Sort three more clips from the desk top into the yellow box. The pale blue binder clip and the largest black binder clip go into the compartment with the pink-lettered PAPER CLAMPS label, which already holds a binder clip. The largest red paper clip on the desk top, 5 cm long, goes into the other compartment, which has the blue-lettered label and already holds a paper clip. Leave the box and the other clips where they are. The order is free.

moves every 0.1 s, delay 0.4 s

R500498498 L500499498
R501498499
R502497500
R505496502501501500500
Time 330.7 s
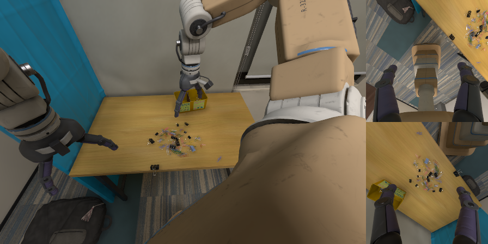C548 R505598366500600500434500425126t500426646i500574647e552501351 L441582292500600500566500575126t500575646i500426647e424504241

R509495504501502501500
R513494506501503501500e511498497
R516492507502504501500e513496495
R519491508502504501500e517497495
R522492507501504502500e520500495
R524493507500505502500e522501494
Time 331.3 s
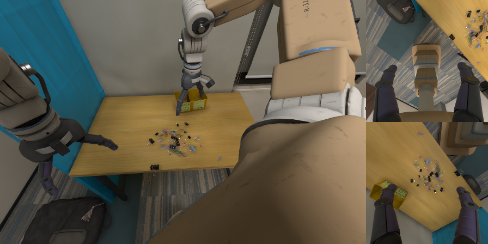C548 R507597367499600500433500426126t500426646i500574647e555501350 L441582292500600500566500575126t500575646i500426647e424504242

R525494505500505503500e524503493
R524496502500505504500e526506492
R524499499499505504500e526509493
R522503496497504505500e526512493
R519506493496503506500
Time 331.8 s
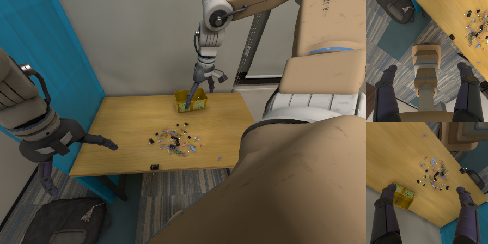C548 R518593372496600502427498431126t500426646i500574647e566501347 L441582292500600500566500575126t500575646i500426647e424504242

R514509489496501507500
R508512485495500507500
R502515481493498508500e518528498
R494516478493495509500e513532501
R487516476493493510500e509535503
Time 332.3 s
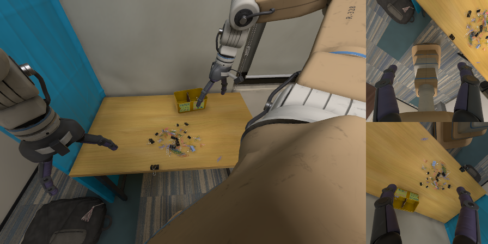C548 R529595372486599499423488438126t500426646i500574647e582507343 L440582293500600500566500575126t500575646i500426647e423504242

R481514474494491510500e503536505
R475513472494488510500e499536508
R470511471494485509500e490532512
R468507470495483509500e486527514
R467504470497482509500e483526514
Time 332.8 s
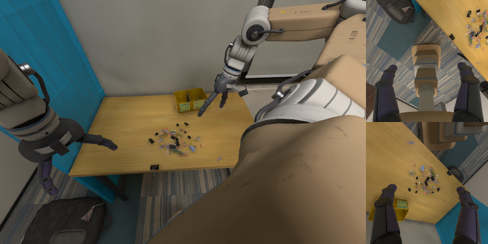C548 R528603362471594486430468436126t500426646i500574647e591521341 L440582293500600500566500575126t500575646i500426647e423504241

R468500473499481508500e479524515
R471498474501479506500e474518517
R474495476503478505500e471502517 Le503503502
R478494480504478503500e470493516
R481492483506478502500e469490514
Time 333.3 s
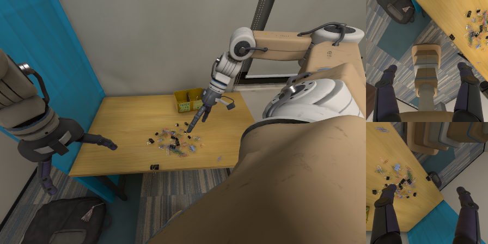C548 R512608347462586467457452423126t500426646i500574647e587537347 L440582293500600500566500575126t500575646i500426647e423504241

R486492487507479501500e470489514
R492492492508480500500e473484509
R496491497510481498500e473480508
R498490501511484497500e475477505
R501490504510486497500e480475502
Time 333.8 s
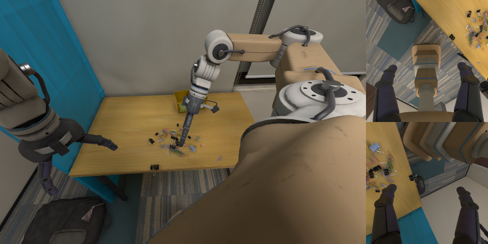C548 R499607336471586458495454411126t500426646i500574647e572539355 L440582292500600500566500575126t500575646i500426647e423505242

R504489508511487496500e481473500
R505488511511488495500e482473499
R506488512510490495500e486475498
R507488512509492496500e490477496
R508488512509493496500e492478495
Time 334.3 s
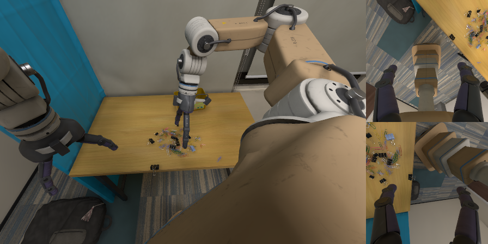C548 R497603335486593466524470408126t500426646i500574647e560528358 L441582292500600500566500575126t500575646i500426647e424505242

R507489510508495496500e492481495
R507490509507496496500e493484495
R506491507506497497500e495487496
R504493505505498498500e496490497
R503495503e498494498
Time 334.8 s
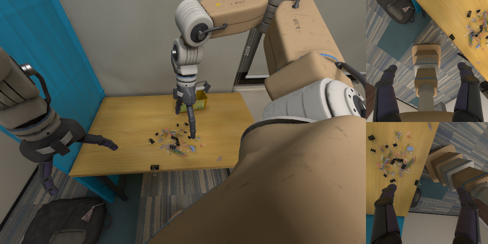C548 R501598343498598482538484409126t500426646i500574647e554515356 L441582293500600500566500575126t500575646i500426647e424505242

R502497501502499499500e498497499
hold
hold
hold
hold
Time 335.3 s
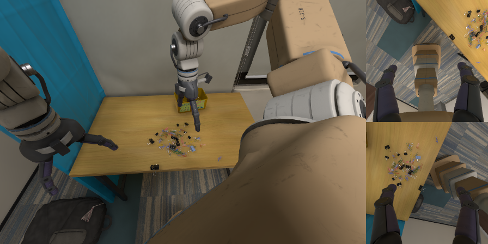C548 R504594348503600491542491410126t500426646i500574647e553509354 L441582293500600500566500575126t500575646i500426647e424505242

R500498498
R500497497
hold
R500497497
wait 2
R500501494t500507500i500493500
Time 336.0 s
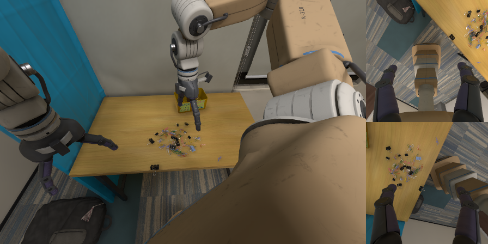C548 R504594348504600492543491410126t500426646i500574647e552508354 L441582293500600500566500575126t500575646i500426647e424505242

R501503489t500512500i500488500
R501505486t500511500i500489500
R501505486499500500500t500509499i500490499
R501502490t500506500i500489500
Rt500505500i500489500
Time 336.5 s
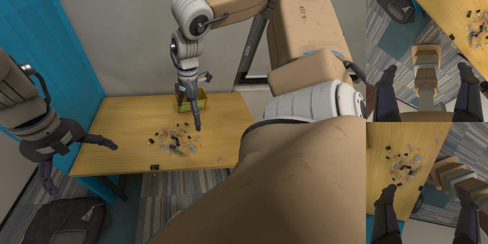C548 R504594347504600492543491410126t500428646i500572647e552508354 L441582293500600500566500575126t500575646i500426647e424505242

Rt500506500i500488500
Rt500507500i500489500
Rt500508500i500489500
Rt500508500i500488500
Rt500508500i500488500
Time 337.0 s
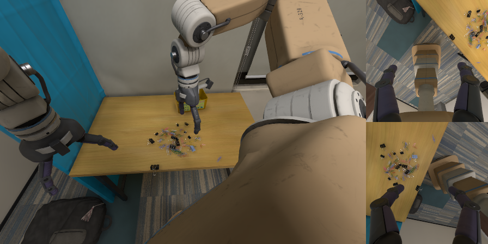C548 R505596342504600492543491410094t500443646i500553647e552509355 L441582293500600500566500575126t500575646i500426647e424505242

Rt500508500i500490500
Rt500508500i500495500
R500500498t500511500i500497500 L500500498
R500503498t500501500i500497500e500510502 L500503498e502504501
R500507499t500506499i500488497e500519504 L501508498e502508500
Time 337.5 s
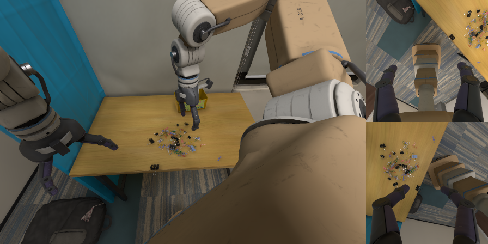C548 R505596342504600491543491410064t500455646i500535647e552509355 L441582293500600500566500575126t500575646i500426647e424505242

R500512499t500505500i500499500e500524504 L501512497e502514501
R500516498t500505500e500527504 L500516498e501518501
R500520498t500503500i500505501e500530504 L500520498e500521501
R500523498e499532504 L500524498e500523502
R500524498e499533504 L500525498e499525502
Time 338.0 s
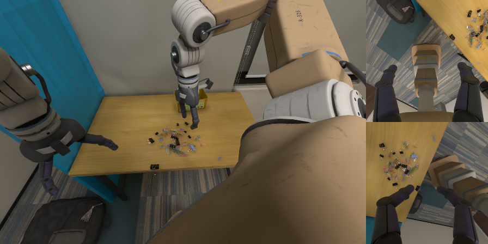C548 R505596342504600491543491410046t500464646i500527646e552511355 L441583293500600500566500575126t500575646i500426647e424504242

R501522498e499529503 L500522498e500523502
R501520498e499525502 L500520498e500522501
R500519499e499523501 L500519498e500521501
R500518499e499522501 L500518497e501520501
R500519498e499522501 L500519498e501521501
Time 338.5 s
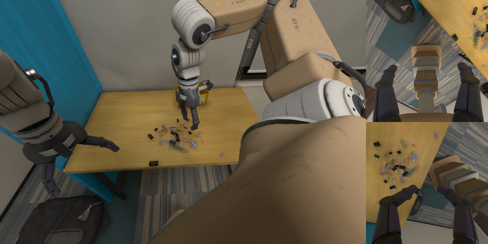C548 R505598342504600491543491410042t500470646i500529647e552516357 L441584292500600500566500575126t500575646i500426647e424505242

R500520498e499522501 L500520498e500523502
R500519499e499521501 L501520498e500522502
R500518499e499520501 L501519498e500521502
R500517498e499520501 L500518498e501520502
R500517498e499521501 L500518498e501520501
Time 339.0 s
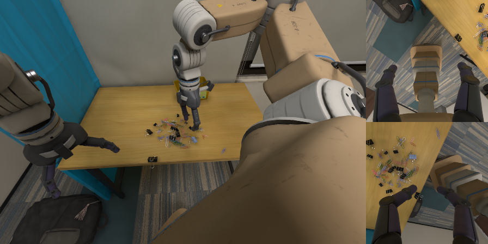C548 R506598341504600491543491410042t500470646i500529647e553518357 L442584292500600500566500575126t500575646i500426647e423505241

R500519498e499522501 L500519498e500521502
R500519498e499521501 L500519498e500521502
R500520499e499521501 L500520498e500522502
R500520499e499522501 L501521498e500523502
R500522498e499524502 L501523498e499525503
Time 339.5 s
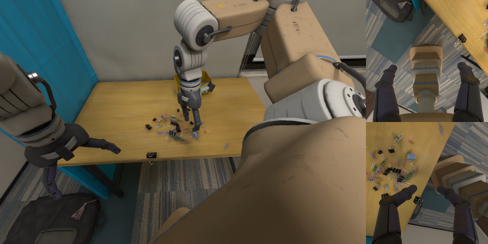C548 R506598341504600491543491410042t500470646i500529647e553518357 L442584291500600500566500575126t500575646i500426647e424505241

R500519498e499522502 L500519499e499522502
R500518499e499520501 L500518498e500520502
R501519499e499521501 L500519498e499522502
R501519498e499522502 L500520498e499522502
R500519498e499522502 L500519499e499521502
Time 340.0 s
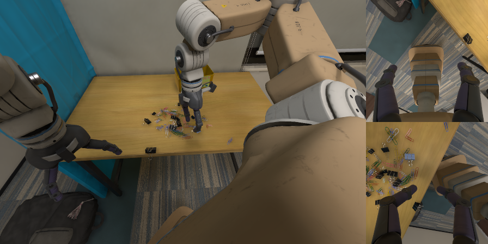C548 R507598340504600491543491410042t500470646i500529647e554518357 L444584290500600500566500575126t500575646i500426647e424505241

R500518499e499520501 L500518499e499520502
R500518499e499520501 L500518498e499521502
R500517498e499521501 L500517498e499521502
R500514498e500520501 L501515498e500520502
R500509499e500515501 L501511498e500515501
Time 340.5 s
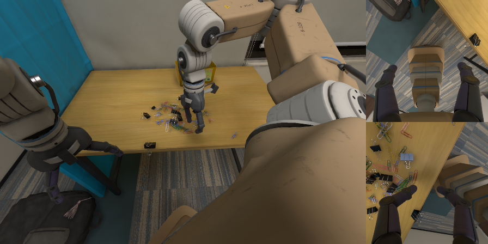C548 R509598339504600491543491410042t500470646i500529647e556518356 L445584289500600500566500575126t500575646i500426647e424505240

R500506499e499509501 L500506498e500509501
hold
hold
hold
hold
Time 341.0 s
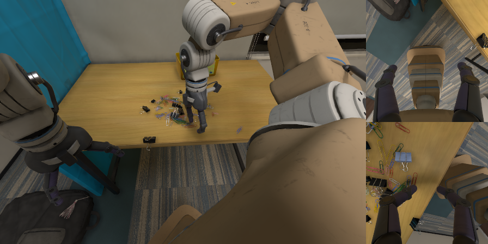C548 R510596337504600491543491410042t500470646i500529647e557517355 L447582287500600500566500575126t500575646i500426647e424504239

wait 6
R501500499
R501502499
R501504499
R501504500
R501504500e500500500
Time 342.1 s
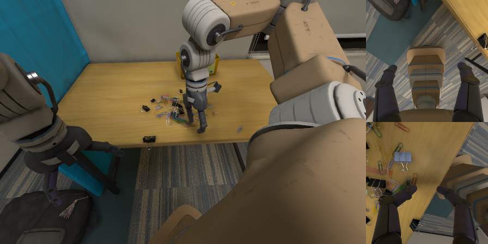C548 R510596337504600491543491410042t500470646i500529647e557517355 L446582287500600500566500575126t500575646i500426647e424504239

R500504499e500498500
R500504498e498500500
R500504498e497501500
R500504499e498500500
R500503499e499498500
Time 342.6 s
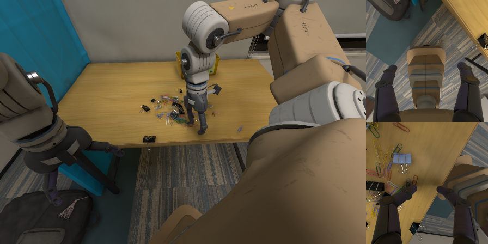C548 R511599338504600491543490410042t500470646i500529647e557518355 L446582287500600500566500575126t500575646i500426647e424504239

R500502499e499498500
R500502499e499498500
R500502499
R500498498
Rt500499501
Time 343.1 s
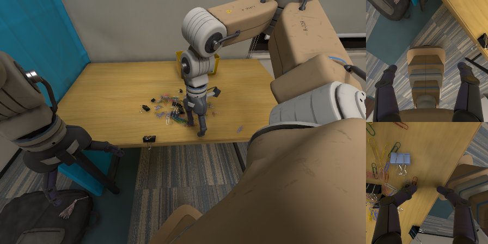C548 R511601338504600491543491410042t500470646i500529647e557517355 L447582287500600500566500575126t500575646i500426647e424504239

hold
hold
hold
hold
R500500499
R500500498
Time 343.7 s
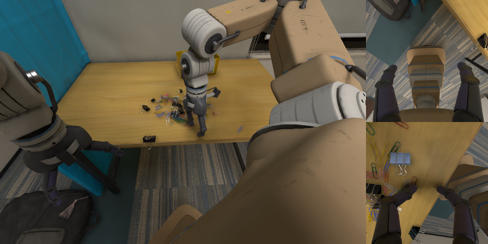C548 R511601338504600492543491410042t500470646i500529647e557516355 L447582287500600500566500575126t500575646i500426647e424504239

R501500495e499497500
R502500491e498495499
R503500488500500500500e498497499
R503500486
R503500486t500501499
R503500486
R503500487t500502500
R502498489
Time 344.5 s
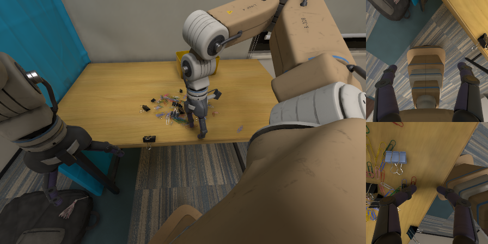C548 R511602335503600492542492410043t500469646i500529647e557514355 L447582287500600500566500575126t500575646i500426647e424504239

R501493493
R500489496
R500491498t500499500
hold
hold
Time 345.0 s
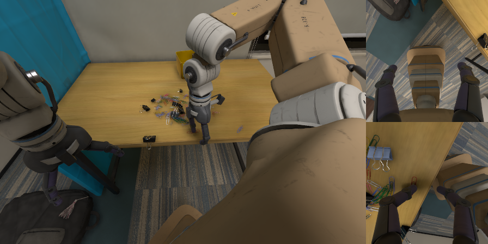C548 R512602329503600492542491410042t500471646i500529647e555513355 L447582287500600500566500575126t500575646i500426647e424504239

hold
R502489505
R503480513500500499500
R506478525501500500500e517490493
R508481535504499502500e520492492
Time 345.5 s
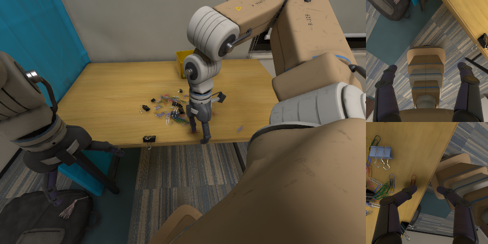C548 R512599329504600492542491410042t500471646i500529647e556512354 L447582287500600500566500575126t500575646i500426647e424504239

R509488542507499503500
R509496541508499503500
R507502530507499502500
R504505517505500501500
R502504508
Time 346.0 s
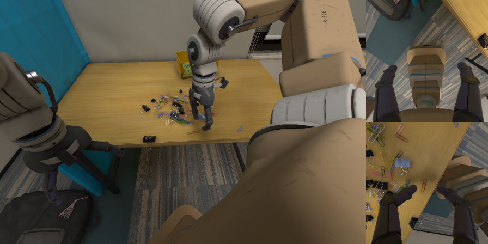C548 R515591340502600493543493410042t500470646i500529647e564510351 L447582287500600500566500575126t500575646i500426647e424504239

R501502503502500500500
hold
hold
hold
R500507500
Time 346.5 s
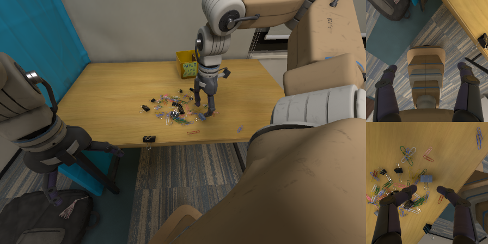C548 R517592354499600502544502410042t500470646i500529647e570514351 L446582287500600500566500575126t500575646i500426647e424504239

R501516500
R501520499
R500518499
R500510499
hold
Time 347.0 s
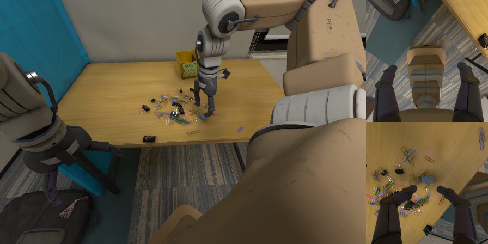C548 R517594355499600503544503410042t500470646i500529647e569515352 L446582287500600500566500575126t500575646i500426647e424504239

hold
hold
hold
hold
hold
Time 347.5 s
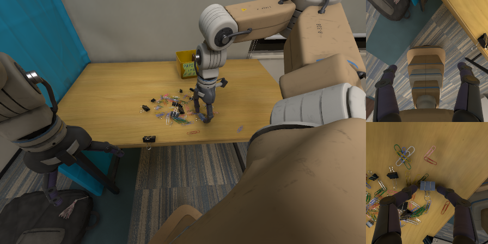C548 R517602355499600503544503410042t500470646i500529647e569518353 L446582287500600500566500575126t500575646i500426647e424504239

R501498499
hold
R500498499
hold
Rt500506500i500494500
Rt500512500i500488500
Rt500504500i500498500
Rt500504499i500493498
Rt500507497i500487495
Rt500510496i500483494
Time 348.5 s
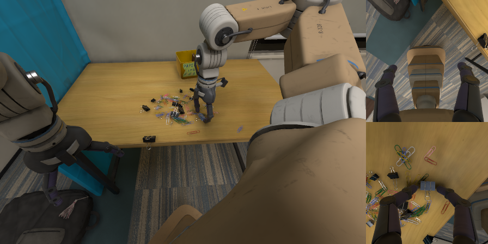C548 R517601355499600503544503410040t500472646i500528647e569518353 L446582287500600500566500575126t500575646i500426647e424504239

Ri500485495
Rt500510497i500486496
hold
hold
R500488499e501493498
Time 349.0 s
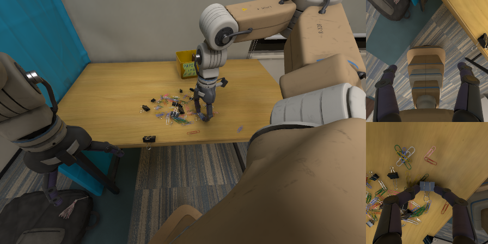C548 R517601355499600503544503410025t500479645i500520645e569518353 L446582287500600500566500575126t500575646i500426647e424504239

R500477500501499500500
R501469510503499500500
R502468522504498501500
R502474534506496501500
R502481544509496501500
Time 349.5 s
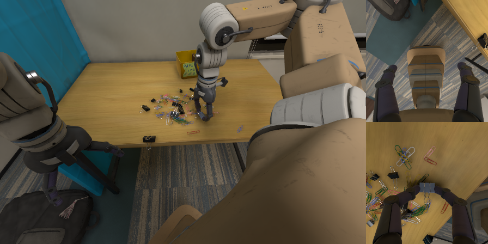C548 R517600355499600503544503410025t500479645i500520646e569517352 L446582287500600500566500575126t500575646i500426647e424504239

R503486547510496501500
R504487547511495501500e498495499
R503486547511495501500
R503485549511495501500
R503487548511496501500
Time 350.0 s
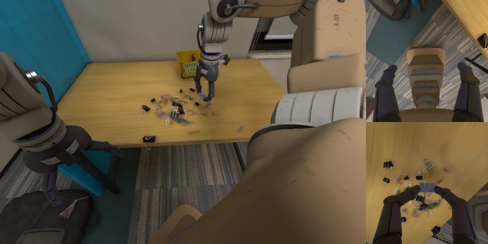C548 R518586370496599512548512413025t500479645i500520646e571511350 L446582287500600500566500575126t500575646i500426647e424504239

R503487548511496501500
R503486548511495501500e493505504
R503486549512495501500e491508506
R503488548511496501500e489507506
R503488549511496501500e486508507
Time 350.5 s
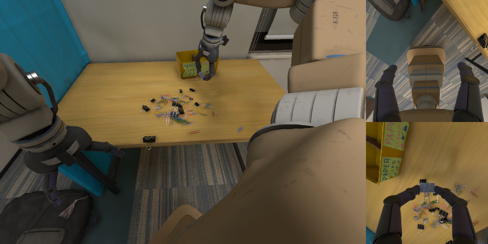C548 R520580396492596528555528421025t500479645i500520646e570510349 L446582287500600500566500575126t500575646i500426647e424504239

R503490549511495501500e484512508
R503493549512495502500e482514510
R503499546511496502500
R503502542510496501500
R502503533509497500500
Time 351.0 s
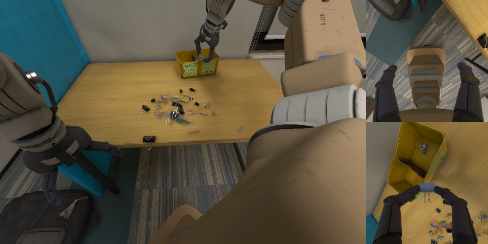C548 R521573423487589544560542432025t500479645i500520646e565512352 L446582287500600500566500575126t500575646i500426647e424504239

R501502522507498500500
R501501511
hold
R500499499
hold
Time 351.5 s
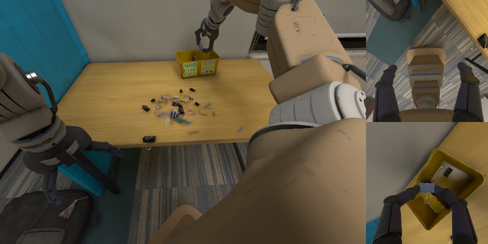C548 R522573447481581556564553445025t500479645i500520646e554517356 L446582287500600500566500575126t500575646i500426647e424504239

hold
hold
hold
hold
R501498496
hold
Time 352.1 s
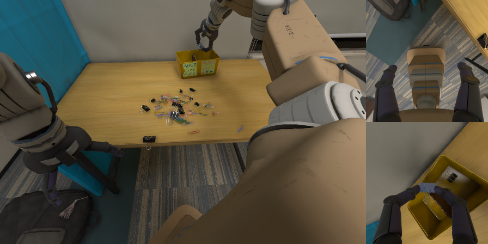C548 R523574451481579558565555447025t500479645i500520646e552519356 L446582287500600500566500575126t500575646i500426647e424504239

hold
hold
R500507497499500501500
R501516497498500501500
R501523499498500500500
R500526499498500500500
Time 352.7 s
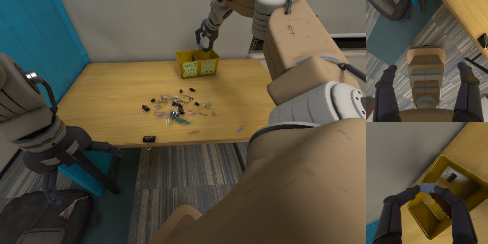C548 R523574450481579558564555447025t500479645i500520646e553519356 L446582287500600500566500575126t500575646i500426647e424504239

R500527499497500500500
R500524499497500500500
R500519498
R500513497499500500500e485516501
R501506497e486512501
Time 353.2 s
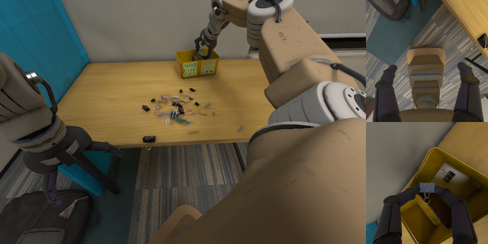C548 R523585451480581555564553445025t500479645i500520646e551524357 L446582287500600500566500575126t500575646i500426647e424504239

Re492506500
hold
hold
hold
Rt500507498i500489497
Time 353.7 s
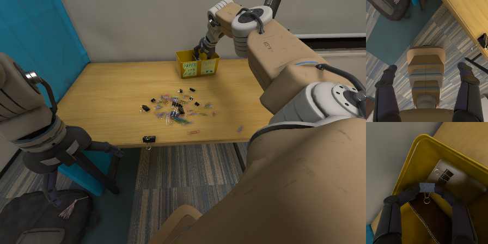C548 R523594451480583553564551443025t500479645i500520646e544531358 L446582287500600500566500575126t500575646i500426647e424504239

Rt500502499i500496499
Rt500499500i500501500
Rt500497500i500503500
Rt500496500i500504500
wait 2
Rt500499500i500502500
Rt500499500
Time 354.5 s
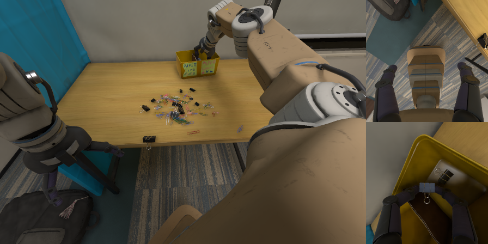C548 R523594451480583553564551443029t500477645i500522646e544531358 L446582287500600500566500575126t500575646i500426647e424504239

hold
hold
Ri500501500
hold
R500496496t500499500
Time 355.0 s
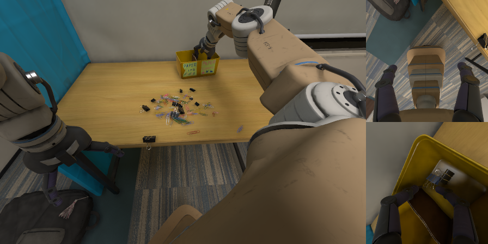C548 R523594451480583553564551443036t500474646i500526646e544531358 L446582287500600500566500575126t500575646i500426647e424504239

R501487496501500500500
R501476495502500500500
R501463494503500500500
R500456491503500500500
R494460478501498499500
R488472464499495497500
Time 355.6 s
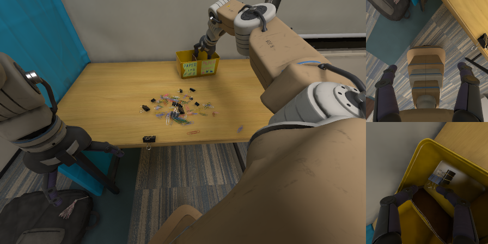C548 R523590451480582553564552444038t500472646i500527646e545529358 L446582287500600500566500575126t500575646i500426647e424504239

R483483455497492495500
R481493451495491494500
R478499449494491494500
R478502449494491494500
R479504449494491494500e500494498
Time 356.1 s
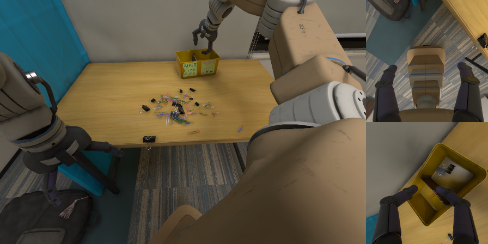C548 R519572441480581555568552448038t500472646i500527646e558519355 L446582287500600500566500575126t500575646i500426647e424504239

R479505449494491494500e496490498
R478505448494490494500e492488498
R478506448493490494500e488486498
R478506448493491494500e485482497
R478506449493491494500e482482497
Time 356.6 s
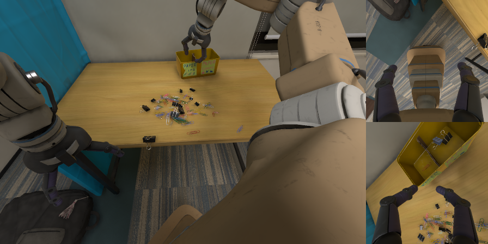C548 R508573415481587545581540457038t500472646i500527646e564516353 L446582287500600500566500575126t500575646i500426647e424504239

R478507449494491494500e479485497
R478507449494491494500e476482495
R478506449493491494500e474483495
R478505448493491494500e471487496
R478506448494491494500e468491496
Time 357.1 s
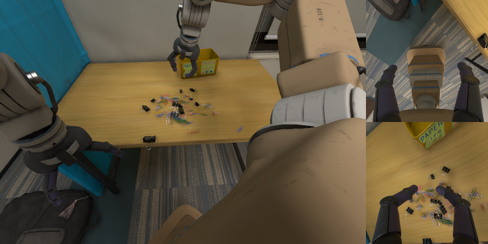C548 R497577388484593534591527469038t500472646i500527646e559508352 L446582287500600500566500575126t500575646i500426647e424504239

R478507449494491494500e466492495
R478507448493491494500e464493493
R477506448493490494500
R478506449494490494500
R478507450494491495500
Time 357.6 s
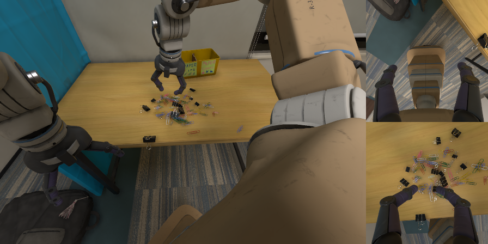C548 R485580362489597523597515483038t500472646i500527646e546500349 L447582287500600500566500575126t500575646i500426647e425504239

R479509451494492495500
R482511458495493495500
R490514474497496497500
R496515488
R500510497
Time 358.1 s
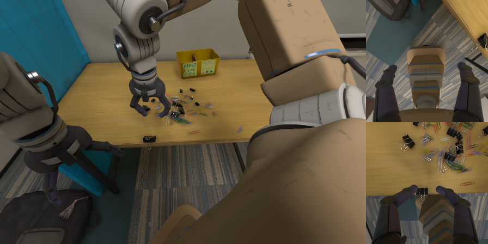C548 R474584336497599513600503499038t500472646i500527646e526497344 L447582287500600500566500575126t500575646i500426647e425504239

R500504498
R500502498
R500500498500499500500e499499499
hold
hold
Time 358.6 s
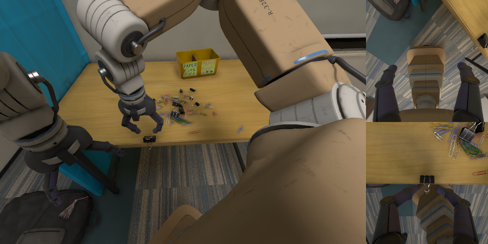C548 R470591327500600509600500504038t500472646i500527646e515500341 L447582288500600500566500575126t500575646i500426647e425504239

hold
hold
hold
R500499500
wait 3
R501505499t500492500i500508500
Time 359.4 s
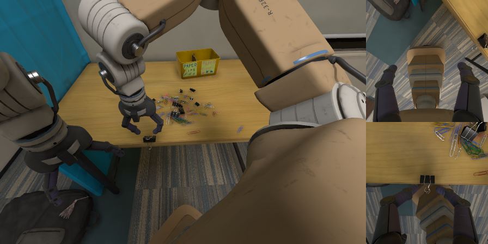C548 R470591326500600509600500504038t500472646i500527646e515500341 L447582288500600500566500575126t500575646i500426647e425504239

R501512499
R501515499
R501515499
R500515499
R500513499
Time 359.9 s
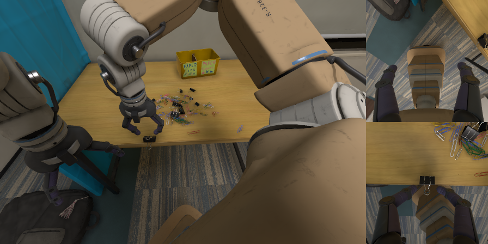C548 R470593327500600509600500504046t500468646i500531646e515501341 L447582288500600500566500575126t500575646i500426647e425504239

R500507499
hold
hold
hold
Rt500511500i500488500
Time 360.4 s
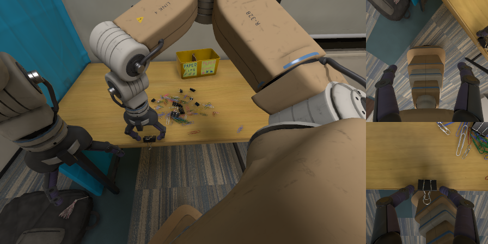C548 R470602327500600509600499504054t500465646i500535646e512506343 L447582287500600500566500575126t500575646i500426647e425504239

hold
Rt500511500i500488500
Rt500502500i500496499
Rt500504498i500492497
Rt500508497i500486495
Rt500509497
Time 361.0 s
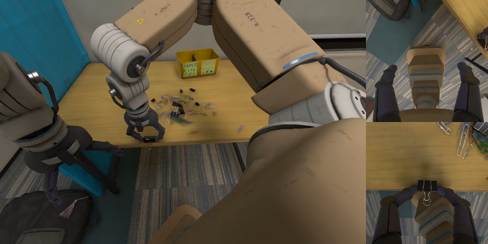C548 R470602327500600509600500504036t500474646i500526647e512507343 L447582288500600500566500575126t500575646i500426647e425504239

Rt500511497i500486496
hold
hold
R500488499t500509498
R501477501
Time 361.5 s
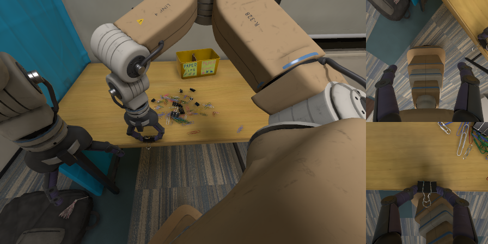C548 R470602327500600509600500504031t500475645i500523645e512507343 L447582288500600500566500575126t500575646i500426647e425504239

R506471510501502502500
R512470522502504503500
R517476535503506504500e534489508
R520485543505506504500
R522489546505507505500
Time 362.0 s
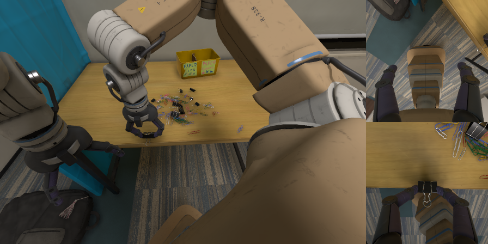C548 R470596328499600509600500504030t500476645i500523646e514504342 L447582288500600500566500575126t500575646i500426647e425504239

R522489546505507505500
R521489545505507505500
R521490545505508505500
R522490546506508506500
R522489546506507506500e531508503
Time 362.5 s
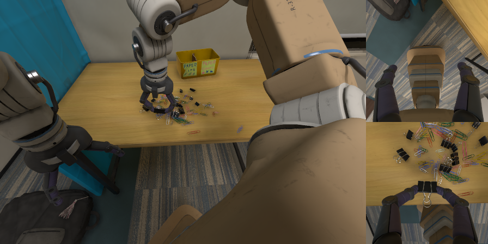C548 R480586349492598516599509493030t500476645i500523646e533500348 L447582287500600500566500575126t500575646i500426647e425504239

R522489545505507505500e526506501
R521489545505507505500
R521489545506508505500
R521490545506508505500
R521489546506507505500
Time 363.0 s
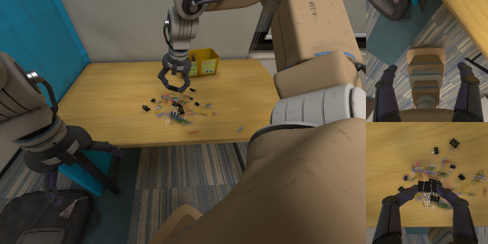C548 R491582375484596525596521481030t500476645i500523645e552504351 L447582287500600500566500575126t500575646i500426647e424504239

R522489546506507506500
R521488545506508506500
R520488546506508506500
R520489545506507505500e498510504
R521490546506507505500e495510505
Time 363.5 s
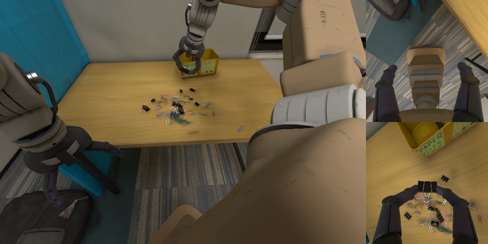C548 R503577401479591535590532471030t500476645i500523645e563510351 L446582287500600500566500575126t500575646i500426647e424504239

R521492546506508505500e491510506
R520494545506508506500e487509507
R519499543505507506500 L500499498
R517501540505506505500
R512501530505505503500
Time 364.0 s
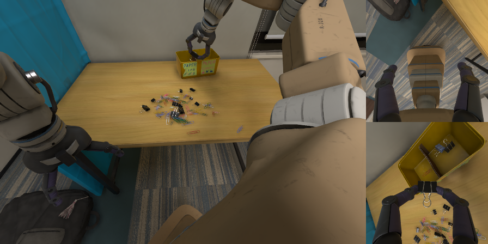C548 R514572426476586546582543462030t500476645i500523645e566514352 L446582287500600500566500575126t500575646i500426647e424504239

R508501520504504502500
R503499510503502502500
R500498503
R499498499
hold
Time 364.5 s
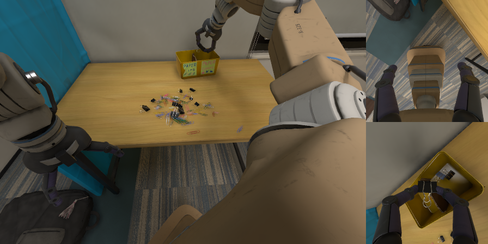C548 R524573447475580554573552456030t500476645i500523646e557518355 L446582287500600500566500575126t500575646i500426647e424504239

hold
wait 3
R500498496
R500498495
hold
hold
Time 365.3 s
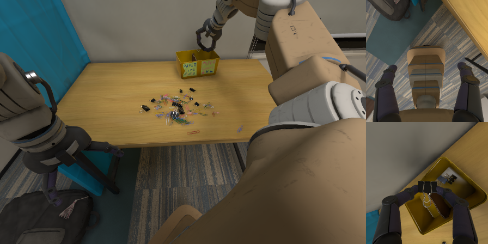C548 R524573450474579556572554456030t500476645i500523646e555519356 L446582287500600500566500575126t500575646i500426647e424504239

hold
R500507499499501500500
R499516500498501500500
R499523501498502499500
R499527500498502499500
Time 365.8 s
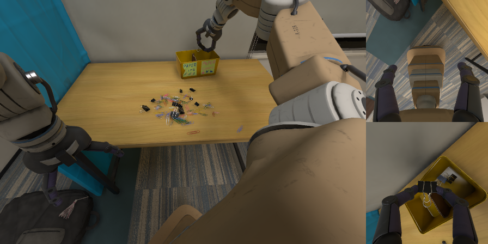C548 R524573449474579556572554456030t500476645i500523646e556519356 L446582287500600500566500575126t500575646i500426647e424504239

R499528499498502500500
R500525499498502500500
R500519499498502500500
R500513498
R500506497
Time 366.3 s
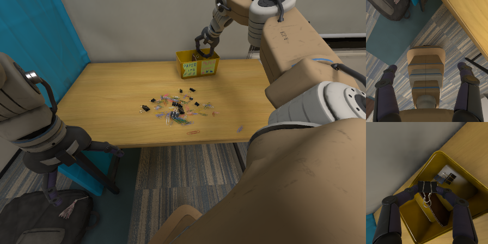C548 R524584450476581554571552453030t500476645i500523646e551524357 L446582287500600500566500575126t500575646i500426647e424504239

R501501496
hold
hold
Rt500507498i500490498
Rt500502499i500497499
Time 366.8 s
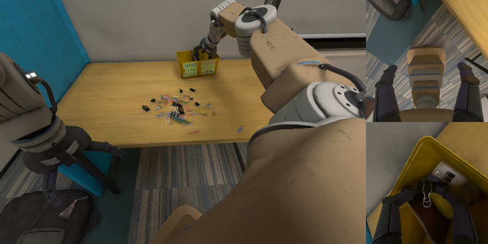C548 R523594451478583552570551450030t500476645i500523646e546530358 L446582287500600500566500575126t500575646i500426647e424504239

Rt500499500i500501500
Rt500497500i500503500
Rt500495500i500505500
Rt500493500i500506500
Ri500506500
Ri500503501
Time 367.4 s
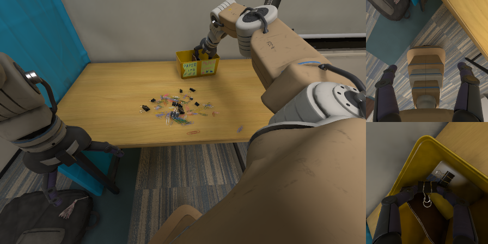C548 R523594451477582552570551450033t500475645i500524646e547530358 L446582287500600500566500575126t500575646i500426647e424504239

hold
hold
Rt500500501
hold
R500493496
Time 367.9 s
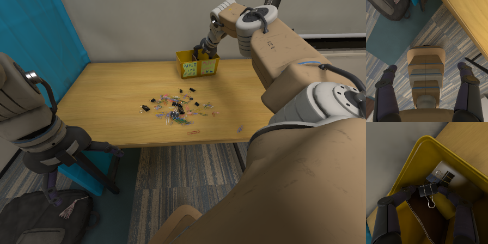C548 R523594451478582552570551450047t500468645i500532646e547530358 L446582287500600500566500575126t500575646i500426647e424504239

R500484496
R501472495502501500500
R501462494503501500500
R502457494503501500500
R501457494503500500500
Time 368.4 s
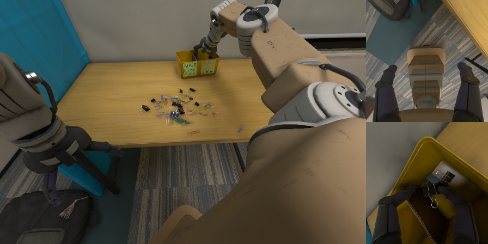C548 R523592451478582552570551450048t500468646i500532647e547530358 L446582287500600500566500575126t500575646i500426647e424504239

R500463494502500500500
R501471495502501500500
R501482496
hold
hold
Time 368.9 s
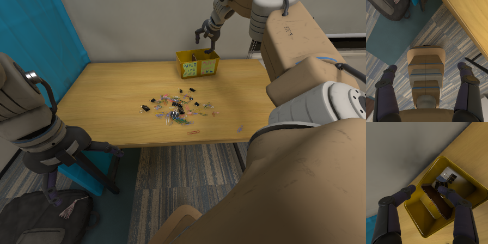C548 R524573450478580556569554452047t500468646i500531647e551520357 L446582287500600500566500575126t500575646i500426647e424504239

hold
R500498497
hold
hold
Rt500498500i500502500
Rt500488503i500512503
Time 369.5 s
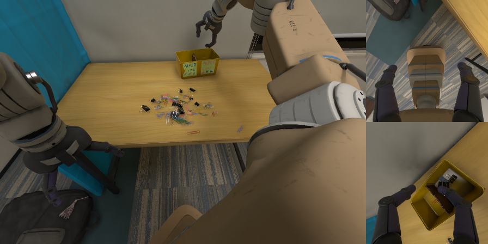C548 R524567449478579557569554452047t500468646i500531647e551516355 L446582287500600500566500575126t500575646i500426647e424504239

Rt500473503i500527503
Rt500468500i500532500
Rt500472497i500530497
hold
hold
Rt500497499i500503499
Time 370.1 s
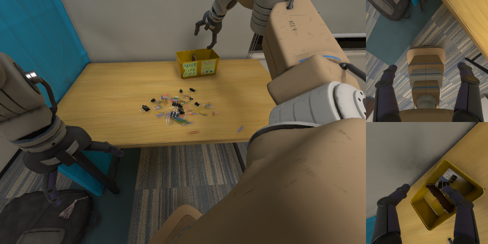C548 R524567449478579557569554452086t500448650i500550650e551516355 L446582287500600500566500575126t500575646i500426647e424504239

hold
R500497492499500500500t500512500i500489500
R498496483498501500500i500488500
R496494472496503500500t500511499i500490499
R495493463494504499500t500507499i500491499
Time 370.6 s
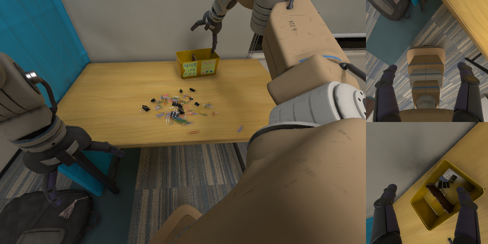C548 R524567449478579557569554452126t500426646i500574647e551516356 L446582287500600500566500575126t500575646i500426647e424504239

R494496456493504499500t500505500i500490500
R493500450492505499500t500505500i500489500
R494504447491506499500t500506500i500489500
R493508446490506498500t500507500i500489497e507495496
R492511447489505498500t500508500i500489492e504487494
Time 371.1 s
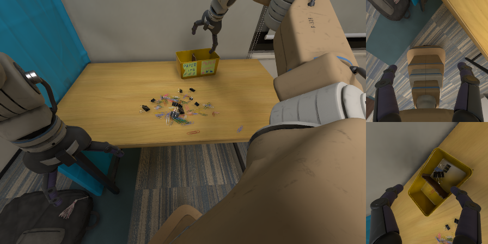C548 R522565437481583553567550445100t500441646i500558647e559514354 L446582287500600500566500575126t500575646i500426647e424504239

R493511447489505499500t500508500i500487485e503484493
R494512446490506499500t500507497i500488487e501484493
R494513447490506498500t500507493i500489492e498487495
R493513447489506498500t500508490i500490497e495487496
R493513447489506498500t500512487i500488499e494490498
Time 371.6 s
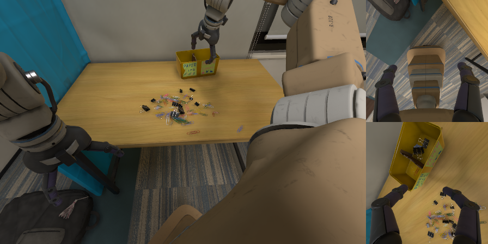C548 R518569410488590542562540432071t500452646i500539641e568513351 L446582287500600500566500575126t500575646i500426647e424504239

R493512446489506498500t500510491i500493500e493493499
R493512448489506498500t500508495i500495500e491495501
R493513447488506498500t500505498i500496500e489495501
R493513447488506499500t500505499
R493513447489506498500t500505500
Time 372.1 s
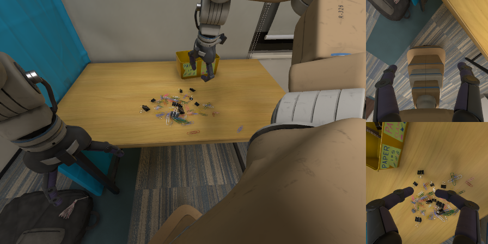C548 R515577383495596528555526420037t500468633i500521631e569506348 L446582287500600500566500575126t500575646i500426647e424504239

R492513447489505498500t500506500
R493514448489505498500t500505500
R494516451489506499500t500504500
R495521460492505499500t500499500i500499500e483503505
R497527475496503500500t500501499i500496498e486507507
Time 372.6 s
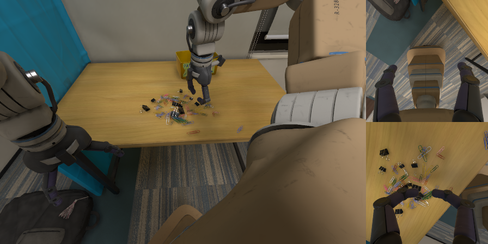C548 R511584355500599511546510412024t500477630i500517631e564503349 L446582287500600500566500575126t500575646i500426647e424504239

R498525488498501501500i500498499
R500518495499500502500t500504499i500496498
R501510497t500502501i500503501
R500504498501500501500
R500501499
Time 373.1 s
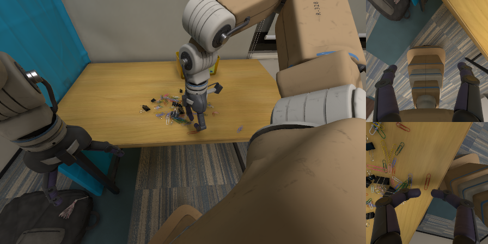C548 R509596336502600500539499408018t500480629i500514630e555504351 L447582287500600500566500575126t500575646i500426647e425504239

Ri500501501
R500499499
hold
hold
hold
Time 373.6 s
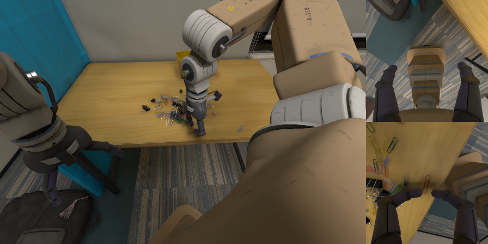C548 R509601336500600500540500408017t500483630i500516630e554508353 L447582287500600500566500575126t500575646i500426647e424504239

hold
hold
R500499500
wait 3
R500499499
R501501500
R501503500
R501504500
R500505500
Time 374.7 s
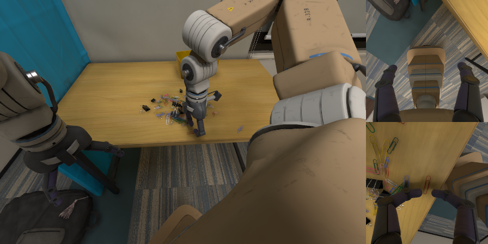C548 R509601336500600500539500408017t500483630i500516631e554508353 L447582287500600500566500575126t500575646i500426647e424504239

R500504499
R500504499
R501504498
R500504498e499510504
R500502499
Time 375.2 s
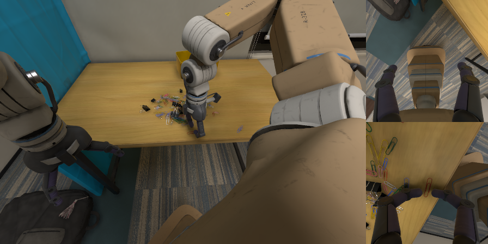C548 R509604337500600500539500408017t500483630i500516631e554510353 L447582287500600500566500575126t500575646i500426647e424504239

R500502499
R500502499
R500502499
R500498499
hold
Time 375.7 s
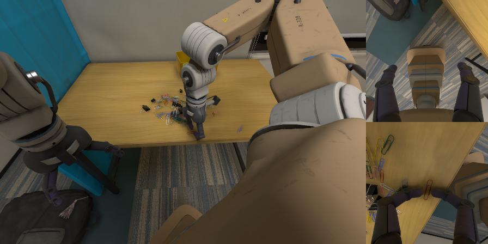C548 R509606337500600500539500408017t500483630i500516631e553513355 L447582287500600500566500575126t500575646i500426647e424504239

hold
hold
hold
hold
Rt500505500i500495500
hold
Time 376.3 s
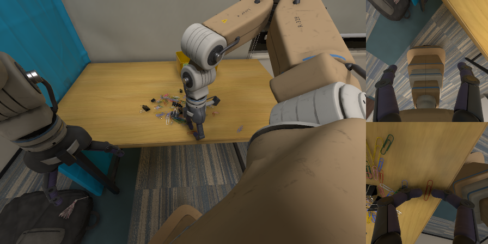C548 R509607337500600500539500408017t500483630i500516631e553513355 L447582287500600500566500575126t500575646i500426647e424504239

R500499499t500505500i500495500
Rt500503500i500495500
Rt500503500i500495500
Rt500503500i500495500
Rt500499499i500498499
Rt500500499i500498499
hold
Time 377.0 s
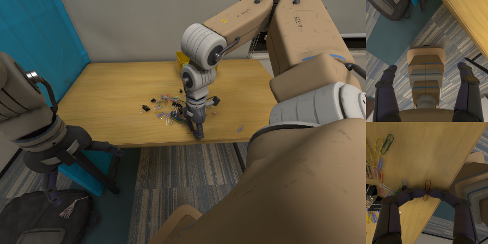C548 R509607337500600500539500408006t500489630i500511631e553513355 L447582287500600500566500575126t500575646i500426647e424504239

hold
R500493499
R501487499
R501478500
R500472505501501500500
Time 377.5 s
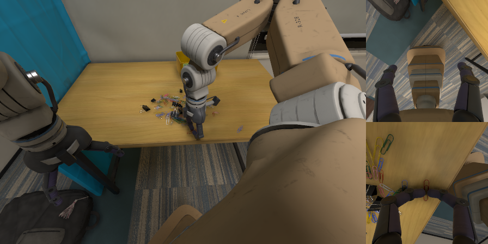C548 R509607337500600500539500408003t500489630i500508630e553513355 L447582287500600500566500575126t500575646i500426647e424504239

R499473519503504502500
R499478534505507503500
R499483543506509504500
R499486546506510505500
R499487548507511505500e509501498
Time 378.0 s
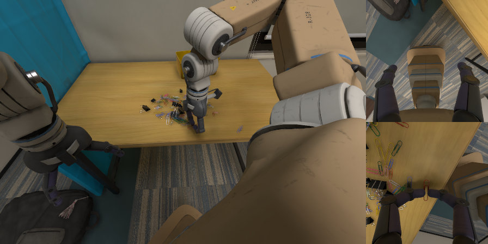C548 R509598338499600501539501408003t500489630i500508631e556510353 L447582287500600500566500575126t500575646i500426647e424504239

R499488548508510504500
R498487549508510504500
R499487548508511505500
R499487549509511505500
R499488548509510505500
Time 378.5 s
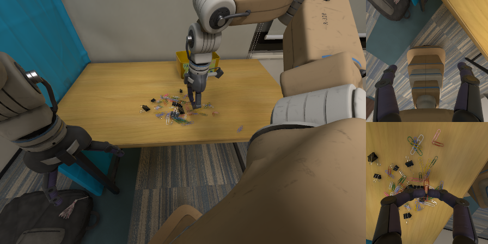C548 R508590361492599510523512403003t500489630i500508631e565511351 L446582287500600500566500575126t500575646i500426647e424504239

R498488548508510505500
R498487549508511505500
R498487549508511505500
R498487549509511505500
R498488549509511505500
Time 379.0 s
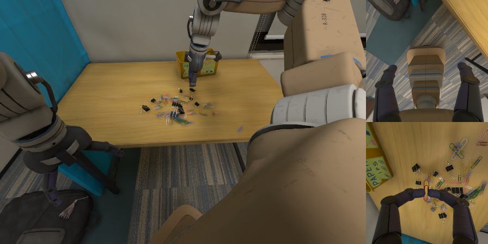C548 R507584388487596524503525403003t500489630i500508631e565511352 L446582287500600500566500575126t500575646i500426647e424504239

R497489550509510505500
R497491550509510505500e473510507
R497495548508510505500
R498500542507509504500
R498502535507508504500
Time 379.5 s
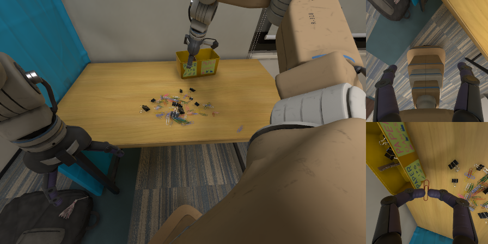C548 R506578414484591538481535408003t500489630i500508631e558511353 L446582287500600500566500575126t500575646i500426647e424504239

R498502525506506503500
R499502518504504502500
R499501509503502501500
R500499502502501500500
hold
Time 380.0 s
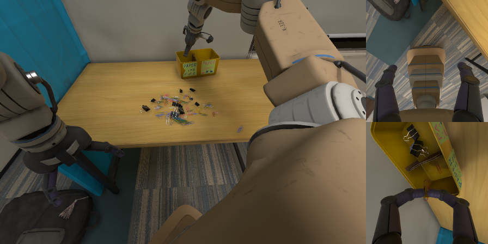C548 R505577439484585551463543417003t500489630i500508631e543516355 L447582287500600500566500575126t500575646i500426647e424504239

hold
hold
hold
hold
R501499496
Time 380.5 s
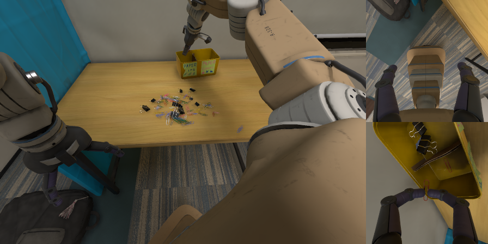C548 R505578445485583554459545421003t500489630i500508631e538519356 L447582287500600500566500575126t500575646i500426647e424504239

hold
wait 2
R501506498499500500500
R501514498
R501521498498500499500
R501523499497501499500
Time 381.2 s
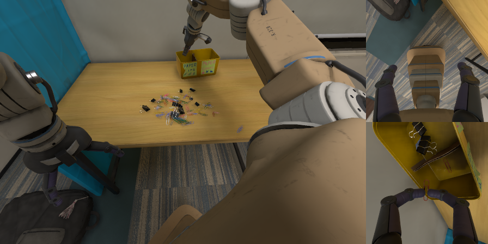C548 R505578444485582555459545421003t500489630i500508631e538519356 L447582287500600500566500575126t500575646i500426647e424504239

R500523499
R500522498498500500500
R502517498498500500500
R500511497e479520497
R500504497e486514497
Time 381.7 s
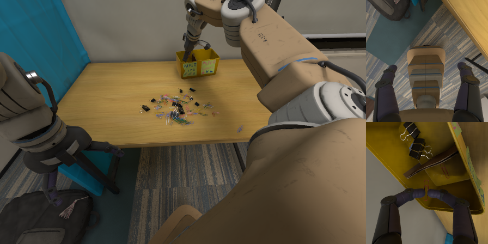C548 R505587445486585552459543419003t500489630i500508631e534524356 L447582287500600500566500575126t500575646i500426647e424504239

R501501496e494507499
R501498496500500499500e498502500
hold
R501498496500500500500
hold
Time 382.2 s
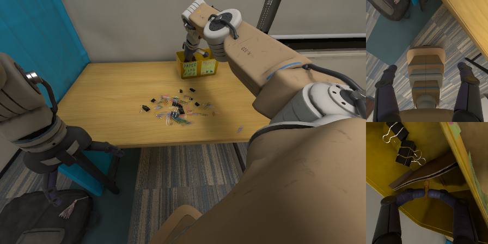C548 R505596446487586550459541418003t500489630i500508631e527532356 L447582287500600500566500575126t500575646i500426647e424504239

hold
Ri500499500
Rt500499500i500501500
Rt500496500i500504500
Rt500494501i500506500
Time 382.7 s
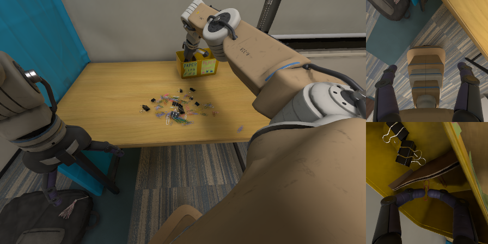C548 R505595446487586549459541418003t500489630i500508631e527532356 L447581287500600500566500575126t500575646i500426647e424504239

Rt500497500i500506500
hold
hold
hold
hold
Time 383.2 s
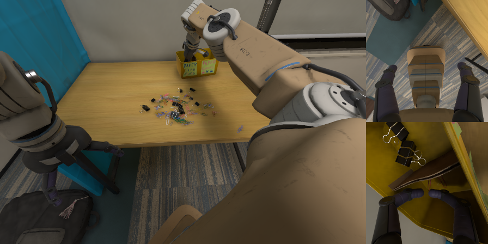C548 R505595446487586549459541418010t500485630i500512631e527532356 L447581287500600500566500575126t500575646i500426647e424504239

hold
R501498495
R501497494
hold
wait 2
R502489496501500500500t500495500i500505500
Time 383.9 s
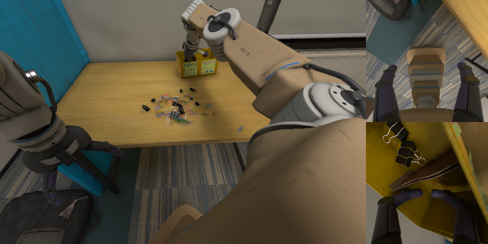C548 R505595446487586549459541418015t500484630i500515631e527532356 L447581287500600500566500575126t500575646i500426647e424504239

R502477495502500501500t500489502i500510500
R501466493503500501500
R502459491504500501500t500495500
R505459482503500501500
R508461471
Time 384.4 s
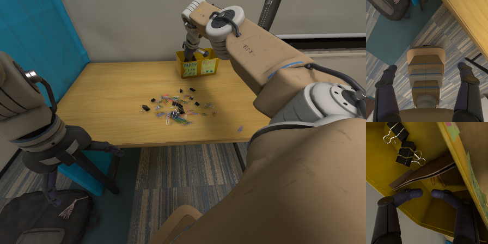C548 R505594445487586550459541418017t500483630i500516631e529530356 L447581287500600500566500575126t500575646i500426647e425504239

R509467466501500500500t500500499
R508473466
R507480472
R505487480
R503493488
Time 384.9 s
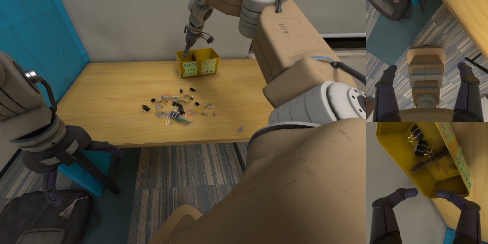C548 R507574439485583554458545421035t500474631i500525631e547517356 L447581287500600500566500575126t500575646i500426647e424504239

hold
hold
hold
hold
hold
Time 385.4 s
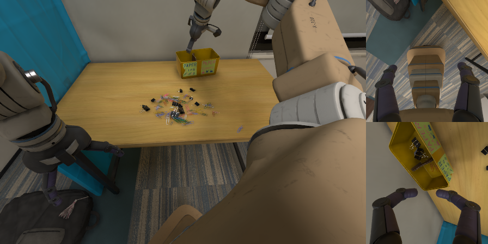C548 R510565427486582555458546421035t500474630i500525631e559514354 L446581287500600500566500575126t500575646i500426647e424504239

R499499500
R498499500
hold
hold
hold
hold
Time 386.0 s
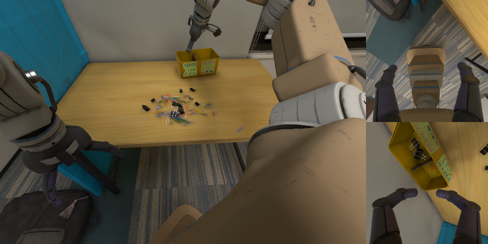C548 R510565427486583555458545421035t500474630i500525631e558514354 L446581287500600500566500575126t500575646i500426647e424504239

hold
hold
hold
hold
hold
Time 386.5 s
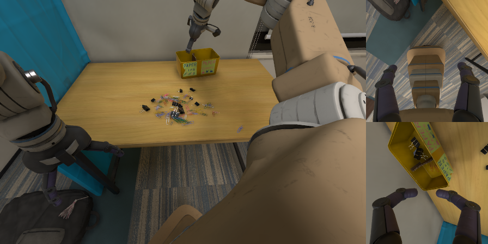C548 R509565427486583555458545421035t500474630i500525631e558514354 L446581287500600500566500575126t500575646i500426647e424504239

hold
hold
hold
hold
hold
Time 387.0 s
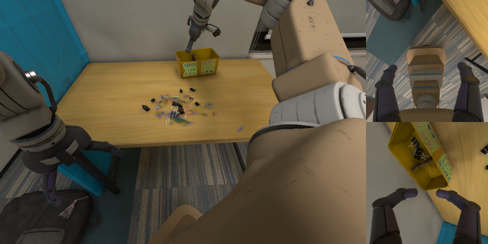C548 R509565427486583555458545421035t500474630i500525631e558514354 L446581287500600500566500575126t500575646i500426647e424504239

done
